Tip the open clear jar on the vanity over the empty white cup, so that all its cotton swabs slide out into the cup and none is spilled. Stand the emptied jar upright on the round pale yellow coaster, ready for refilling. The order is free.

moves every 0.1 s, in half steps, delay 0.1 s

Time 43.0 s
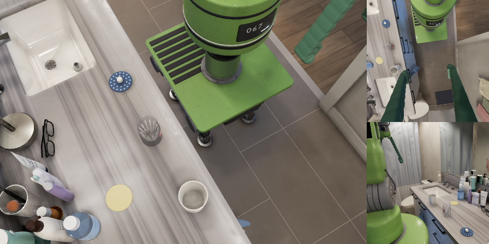C567 R568638350500600500588500548140e541549443

hold
R497502500
R493502501503498503500
R477508501505492509500
R462518501506486516500
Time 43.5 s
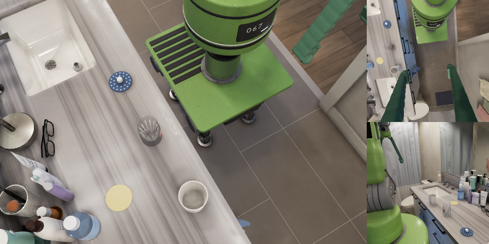C567 R566638350499600501587501550140e541549442

R444528502508482522500
R434538502510478525500
R429548502512476527500
R429556502510476528500
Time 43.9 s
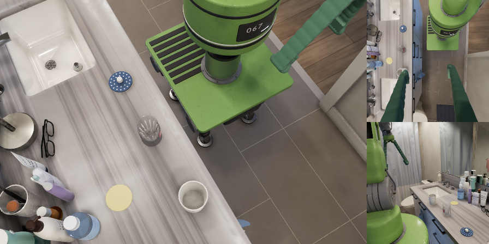C567 R553645351482598507577510563140e542550438

R430562503509476529500
R430568503509476529500
R432572502510476528500
R432576502510476528500
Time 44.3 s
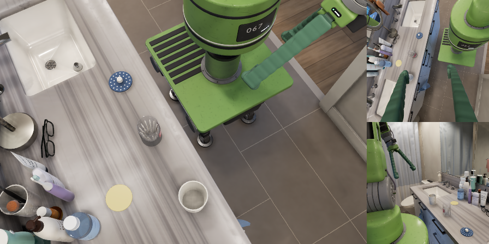C567 R537660351460591509561519577140e544551432

R433580501510476528500
R434582502510476528500
R437584503509476526500
R439586501509476526500
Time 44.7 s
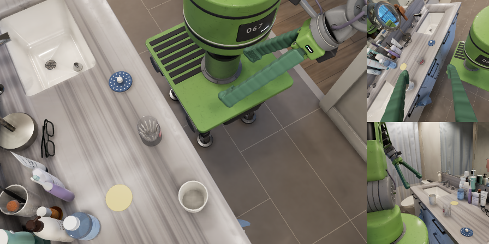C567 R522678352440580508541522588140e548555422

R440586500507476528500
R442588499509476526500
R443586500509476526500
R446584501509476526500
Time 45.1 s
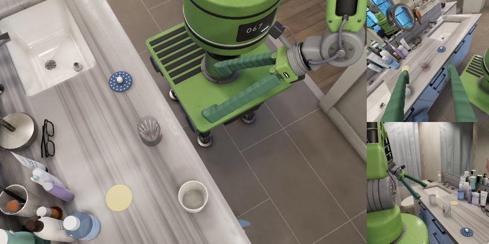C567 R509698352424565502520521596140e553563406

R452584498509474526500
R453580497509474526500
R456576497509476526500
R458572496510476525500
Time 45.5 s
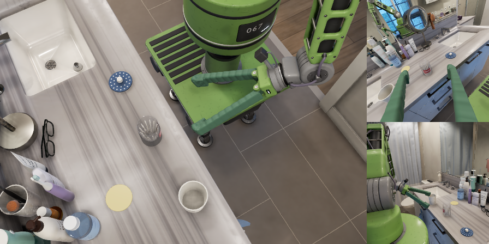C567 R497716352413548491498514599140e560581387

R462566495510476525500
R468558496509476524500
R475544495507480521500
R483530496506484516500
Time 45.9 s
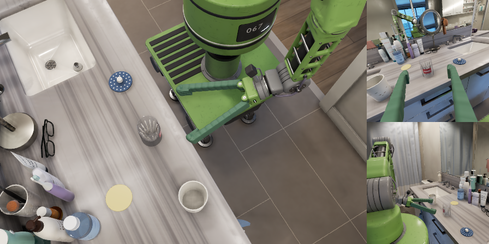C567 R489730351407532479479504598140e565604371

R489520496503488510500
R493510498501494504500
hold
hold
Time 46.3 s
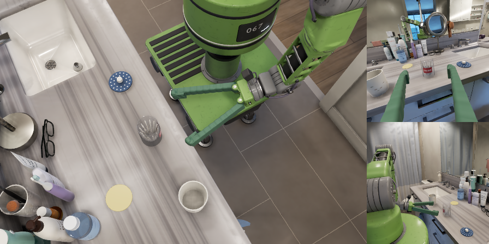C567 R487734350407526474473500596140e566616366

R500500500500500500468
R493504498
R485508494
R467514488
R449520482500498500500
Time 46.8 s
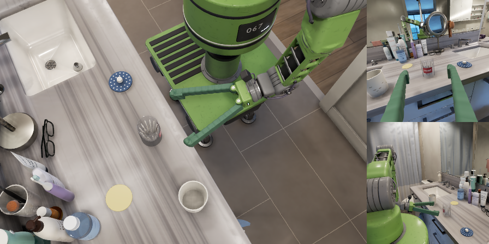C567 R486734350407526474473500596140e564617365

R438524481
R437524480
R441520479
R445518483
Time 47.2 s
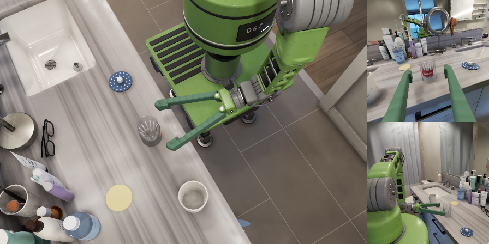C567 R473739345407526474473500596113e551622360

R456514487
R470510491
R485506494
R493502498
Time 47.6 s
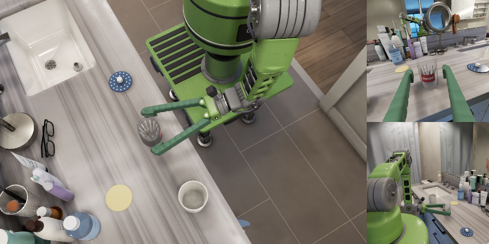C567 R462743342407526473472500596108e540625358

hold
R499500498
hold
R500500500
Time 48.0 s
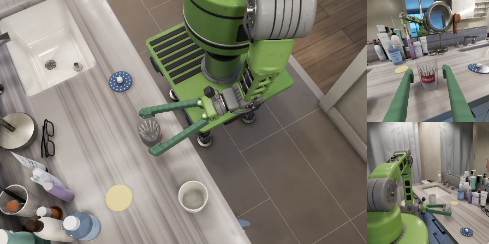C567 R461743342407526473472500596108e538625358

R501500502500500500460
R500500500500500500460
R500500500500500500460
hold
R500500500500500500460
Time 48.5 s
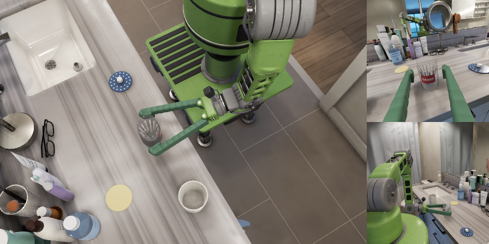C567 R461743342407526473472500596102e538625358

R500500500500500500460
R500500500500500500460
R500500500500500500460
R500500500500500500460
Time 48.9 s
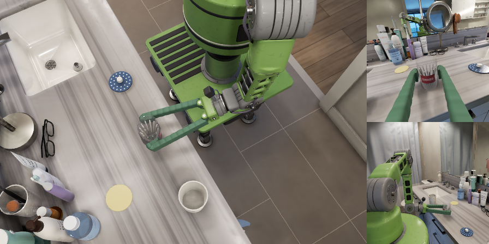C567 R461743342407526473472500596068e538625358

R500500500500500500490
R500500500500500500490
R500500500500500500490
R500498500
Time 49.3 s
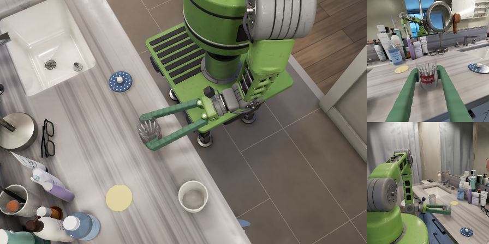C567 R461743342407526473472500596067e538625358

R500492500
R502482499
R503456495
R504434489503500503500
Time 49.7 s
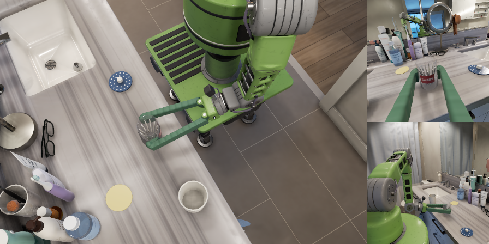C567 R462740342407526473472500596067e539623359

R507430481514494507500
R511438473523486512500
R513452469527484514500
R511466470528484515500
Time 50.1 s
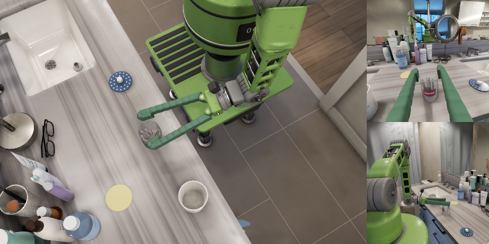C567 R463727338408525470467489594069e540609364

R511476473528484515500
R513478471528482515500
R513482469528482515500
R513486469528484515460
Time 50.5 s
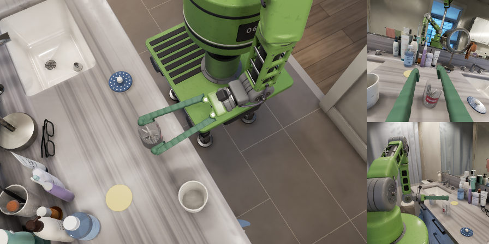C567 R466720330410522463457461582062e541605366

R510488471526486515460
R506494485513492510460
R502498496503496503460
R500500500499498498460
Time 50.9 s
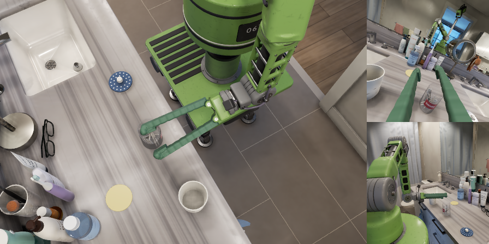C567 R468718326411520459455446572051e542605366

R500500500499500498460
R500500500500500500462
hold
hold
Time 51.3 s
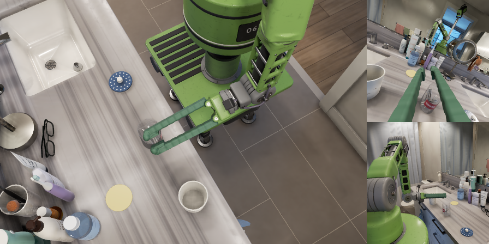C567 R468718326411520459455447571016e541605366

hold
R504500505500500500540
R509502511500500500540
R519504523497502500540
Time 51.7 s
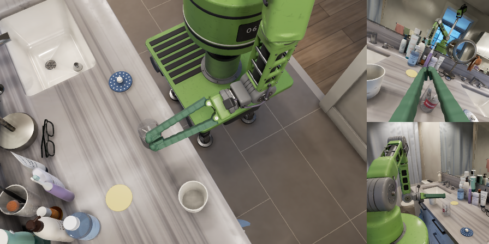C567 R469718326411520459455447571000e542605366

R528506534495502497540
R533512543489504493540
R533516546485508492540
R530522543478512489540
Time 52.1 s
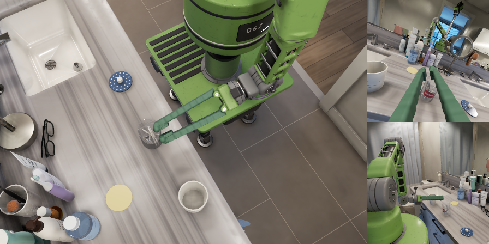C567 R475720335411521459455453576016e548606366

R526526538473514486540
R518526532472516485540
R508528525473516483540
R498532517473514483540
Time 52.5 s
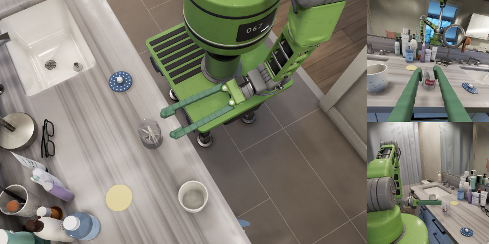C567 R480725342409522464459475588046e556610365

R492536512472514485540
R481542505476512486540
R469544497481508490540
R457540492491504495534
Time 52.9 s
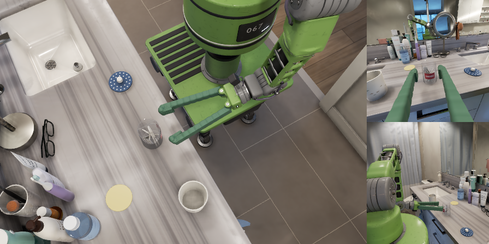C567 R477734344409525468466497594080e555616363

R453536487497502497500
R454528486
R460522486
R470514489
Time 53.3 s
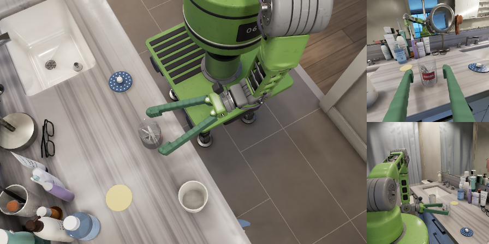C567 R467741342408526469468500595110e545623359

R478510492
R486506496
R493502498
hold
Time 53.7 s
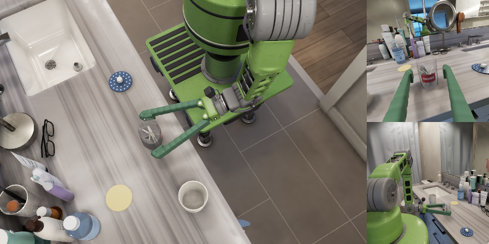C567 R462743340409526469468500595110e539626358

hold
R500500500500498500460
R500500500500500500460
R500500500500500500460
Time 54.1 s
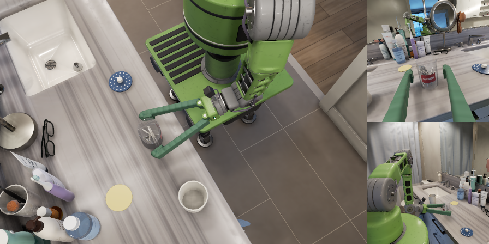C567 R462743340409526468467500594110e538626358

hold
hold
R500500500500500500460
R500500500500500500460
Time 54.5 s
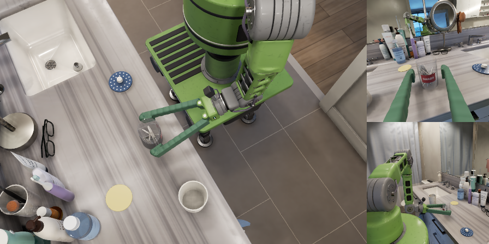C567 R462743340409526468467500594098e538626358

R500500500500500500460
R500500500500500500460
R500500500500500500460
R500500500500500500490
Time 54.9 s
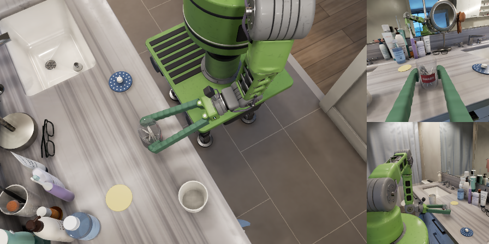C567 R462743340409526468467500594068e538626358

R500500500500500500490
R500498500500500500490
R500492500
R502480499
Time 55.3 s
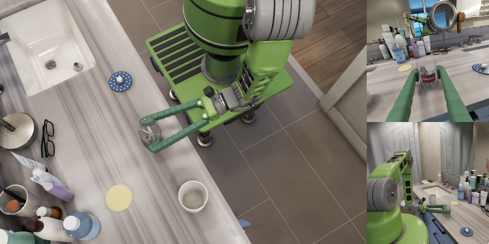C567 R462743340409526468467500594067e538626358

R502456493
R504434489504498502500
R507428481514492507500
R510436471521486513500
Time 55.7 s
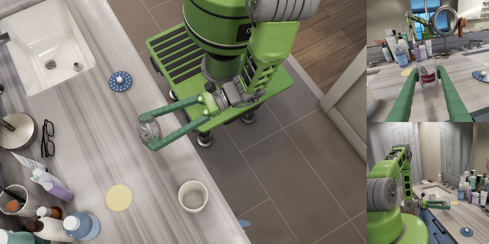C567 R463732338409526467465497594067e538616361

R509452470527484517500
R508468472528482518500
R510476474527480517500
R511478470527480517500
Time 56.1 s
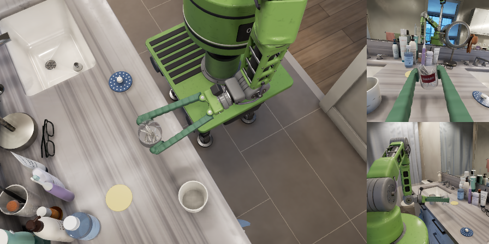C567 R465722332411523461455473585067e539607365

R511480470528482518500
R510484468528482518500
R512486467527482520500
R512488467527482520500
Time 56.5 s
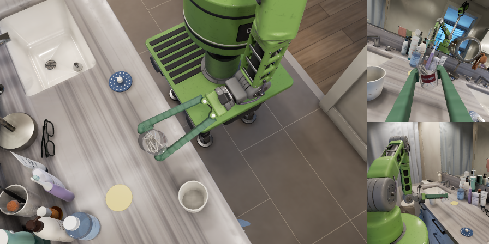C567 R467718325414521453450449570067e539605366

R513492466527482520500
R512494467525482521500
R510496468525482521500
R512496467525482521500
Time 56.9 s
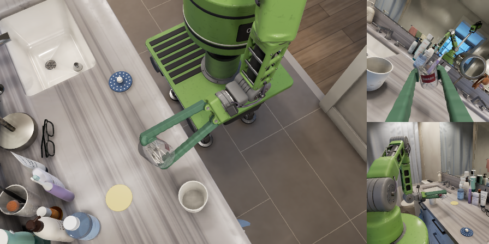C567 R470716317418518446451429551067e538605366

R513498469525484521500
R511500470524484522500
R508500472524484522500
R508500475522484521500
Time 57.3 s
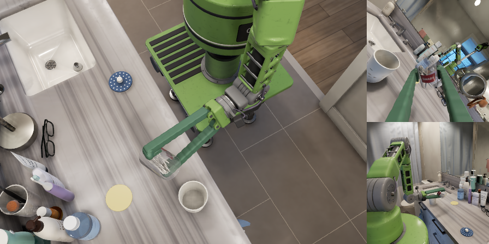C567 R473716310422515440460413530067e538607365

R507500481517488517500
R505502488511492514500
R504502492506494508500
R500500497503496503500
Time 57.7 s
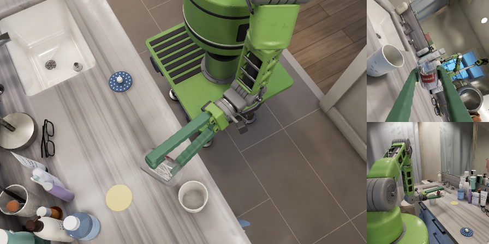C567 R474717306425514435469406516067e536608364

hold
hold
R502500499504500502500
R503502497507500505500
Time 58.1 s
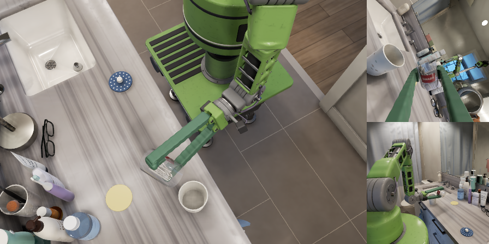C567 R474716306426514434470406515067e535609364

R508504494510500509500
R512506490517498514500
R514508489524496519500
R514508486526496522500
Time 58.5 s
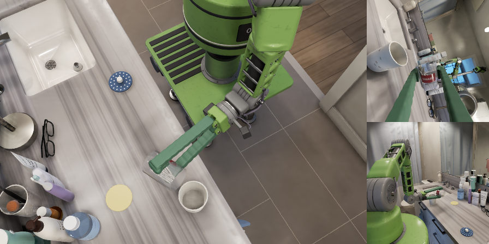C567 R476718304425514435479402503067e538609364

R516508484526496522500
R516508484526494522500
R516502484526494522500
R514498486526494522500
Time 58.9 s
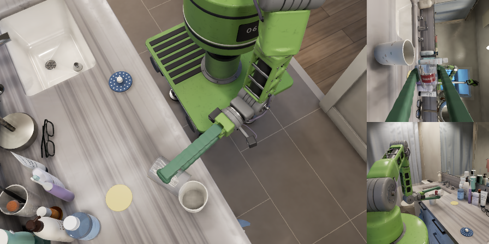C567 R479719301425514435497402482067e541611363

R514496489528494524500
R511494488528494524500
R511494488526496522500
R511494488526496522500
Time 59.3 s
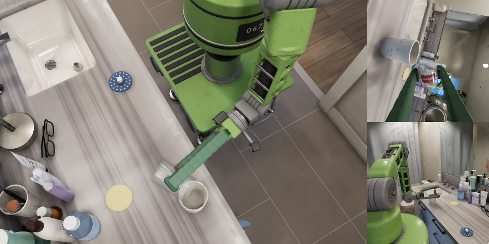C567 R482718298425514435515409462067e543611363

R511494488528494524500
R511494488526494522500
R511494488526494522500
R513494487526494522500
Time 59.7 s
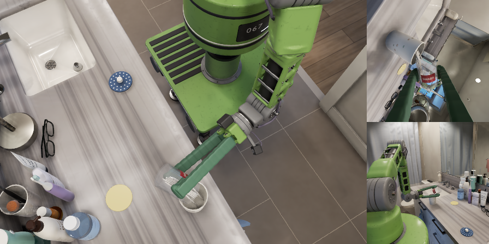C567 R485717295425515435532423445067e545610364

R513496487526496522500
R511496488525496524500
R511498491522496521500
R509498492517496514500
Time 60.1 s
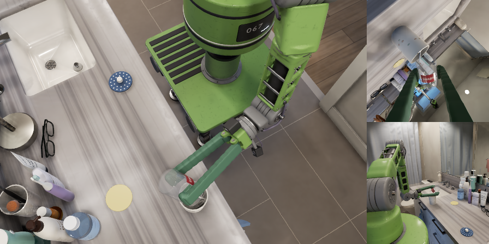C567 R487716293425514436545440434067e547610364

R506498495510498509500
R503498497507498505500
hold
hold
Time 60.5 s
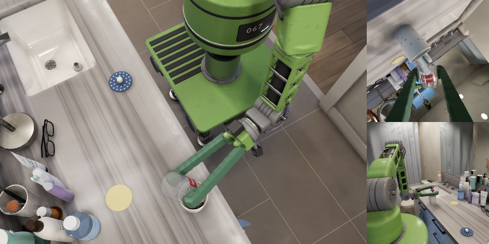C567 R488716292425515435551451429067e548610364

hold
hold
R500500500496500498500
R500498500492502496500
R500496500488502492500
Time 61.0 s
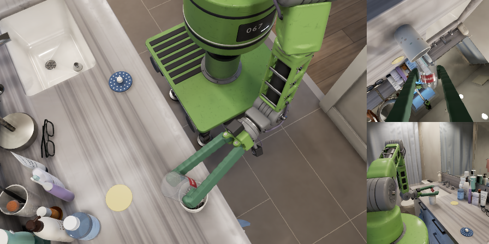C567 R488716292425514435551450430067e548610364

R498492501483504483500
R496490501479506478500
R493492501475506476500
R490494500474506475500
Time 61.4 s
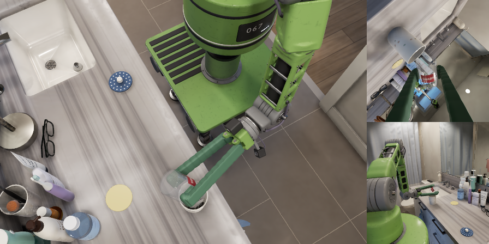C567 R488715292425515436542436436067e548608365

R490492500474506475500
R488492502474508478500
R486494502474508478500
R483494501474506475500
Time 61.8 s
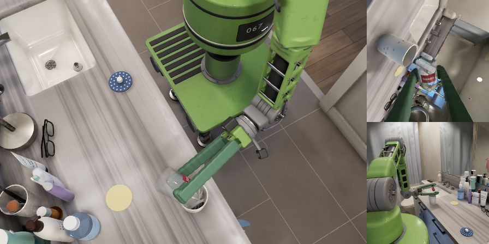C567 R486713292425516436527419448067e546606366

R483494501474506475500
R481496503474508475500
R480498501475508476500
R478498502474508478500
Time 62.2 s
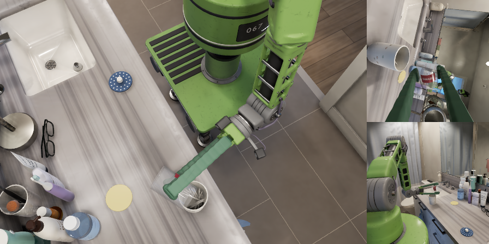C567 R482712292424517437505406467067e543604367

R477498504472508476500
R477500504472508476500
R476502502475508476500
R476504502475508476500
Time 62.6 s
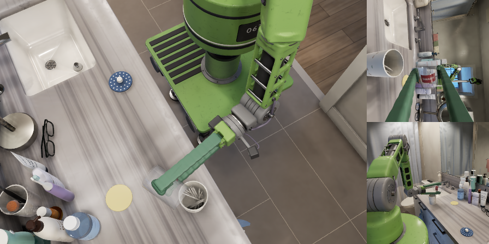C567 R477712293423518438486402488067e539603367

R474504503474508478500
R471504503474508478500
R473506502472508476500
R471508503472508476500
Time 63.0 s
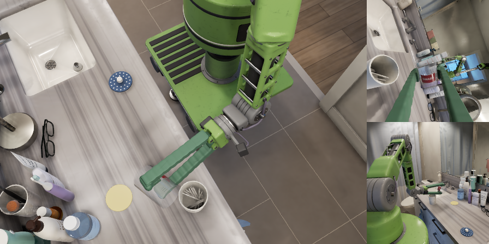C567 R471713293423520439469406509067e535603367

R471510503474508478500
R471510503475508476500
R471510503475508476500
R473512502472508476500
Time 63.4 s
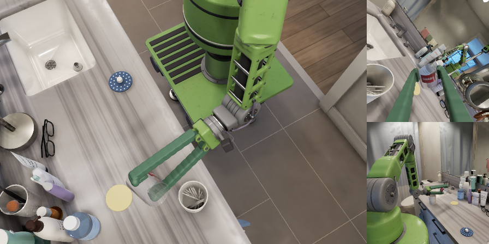C567 R464715294423521440453417531067e530604367

R473514502472510476500
R473514502474510478500
R473516505474508478500
R473520505474508478500
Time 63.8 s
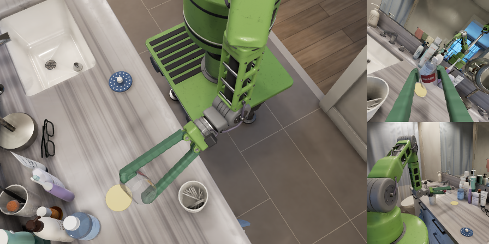C567 R459717294422522441444433548067e525606366

R474520503474510478500
R473520502474510478500
R474522503474510478500
R474526503474510478500
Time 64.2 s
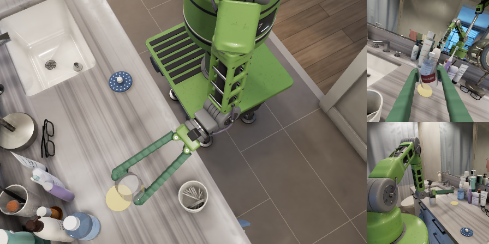C567 R452722295422523442438458566067e520609365

R477528501474508478500
R480528501474508478500
R480526504475510479500
R484522503482508484500
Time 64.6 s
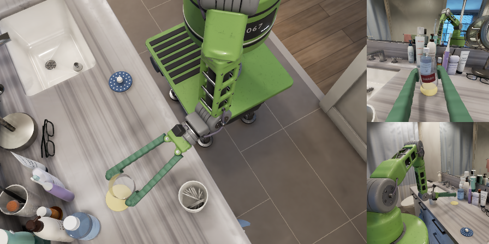C567 R447729296422525442438484577067e516614364

R490518500487504487500
R494510499492502494500
R497504500497502497500
R498500501499502498500
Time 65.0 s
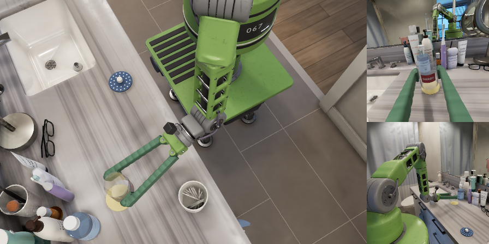C567 R444732296422526443441499580067e513617363

hold
hold
hold
R497502497
R492506494
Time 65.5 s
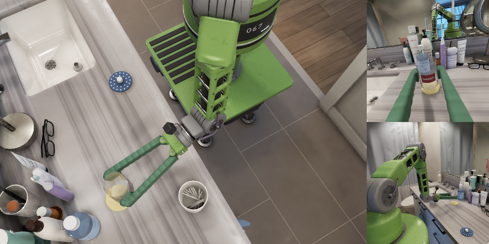C567 R444733296422526443441500581067e513617363

R484516490500498500500
R481526487
R485530489
R492530494
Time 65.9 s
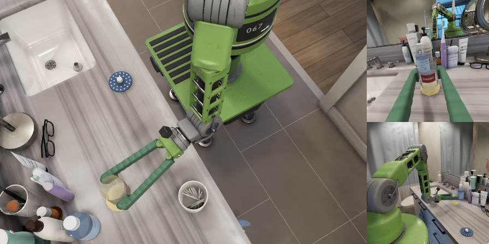C567 R441736294422526443441500581067e511621363

R496526498
R499520498
R500510500
R500504500
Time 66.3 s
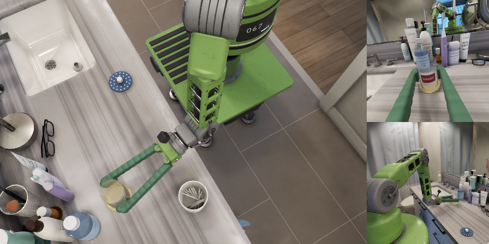C567 R439742293422526443441500581067e510627361

hold
hold
R500500500500500500535
hold
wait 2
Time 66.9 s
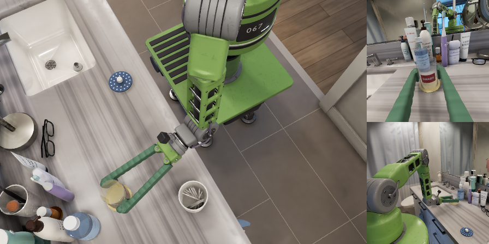C567 R439742293422526443441500580067e510627361

hold
hold
hold
hold
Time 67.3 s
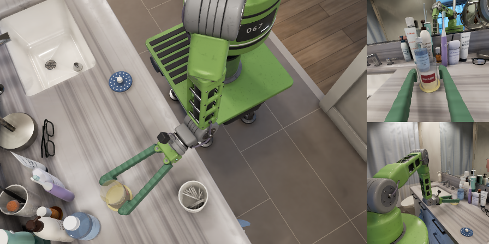C567 R439742293422526443441500580086e510627361

hold
hold
R501500502
R507498505
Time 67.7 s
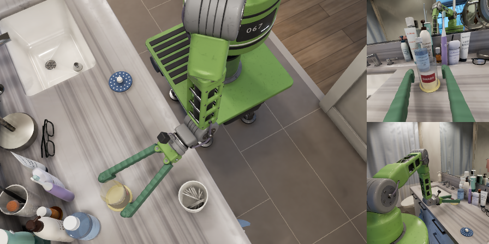C567 R439742293422526443441500581102e510627361

R516494513
R536482527
R556470539
R565456547
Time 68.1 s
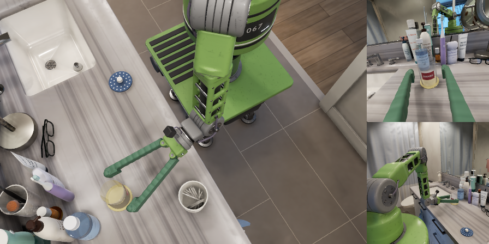C567 R445740297422526442440500580102e512624361

R565446547
R553448539
R540454529
R522470518
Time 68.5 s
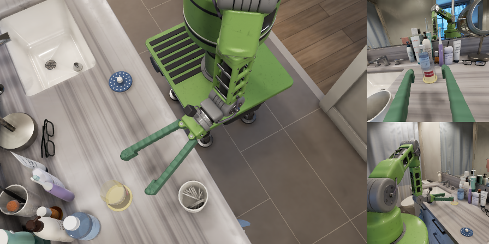C567 R458729307423526442440500580102e523612363

R510484509
hold
hold
R500500500
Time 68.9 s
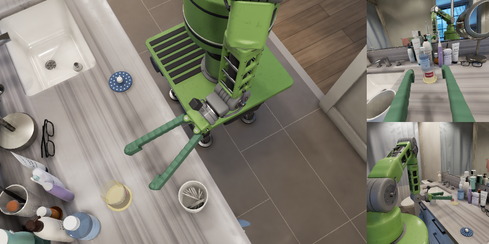C567 R461725309422526442441500580102e526608365

hold
hold
hold
hold
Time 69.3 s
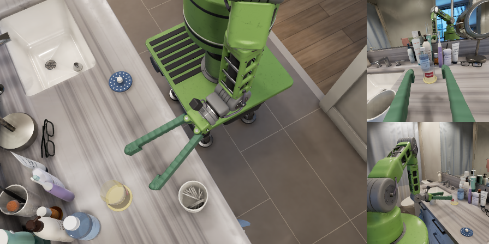C567 R461725309422526443441500580102e526608365

hold
hold
hold
hold
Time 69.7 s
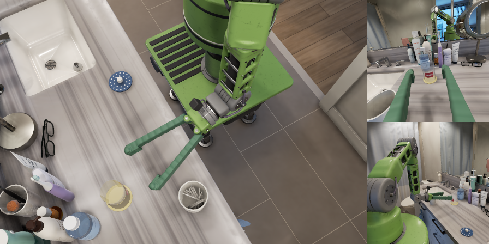C567 R461725309422526443441500581102e526608365

done
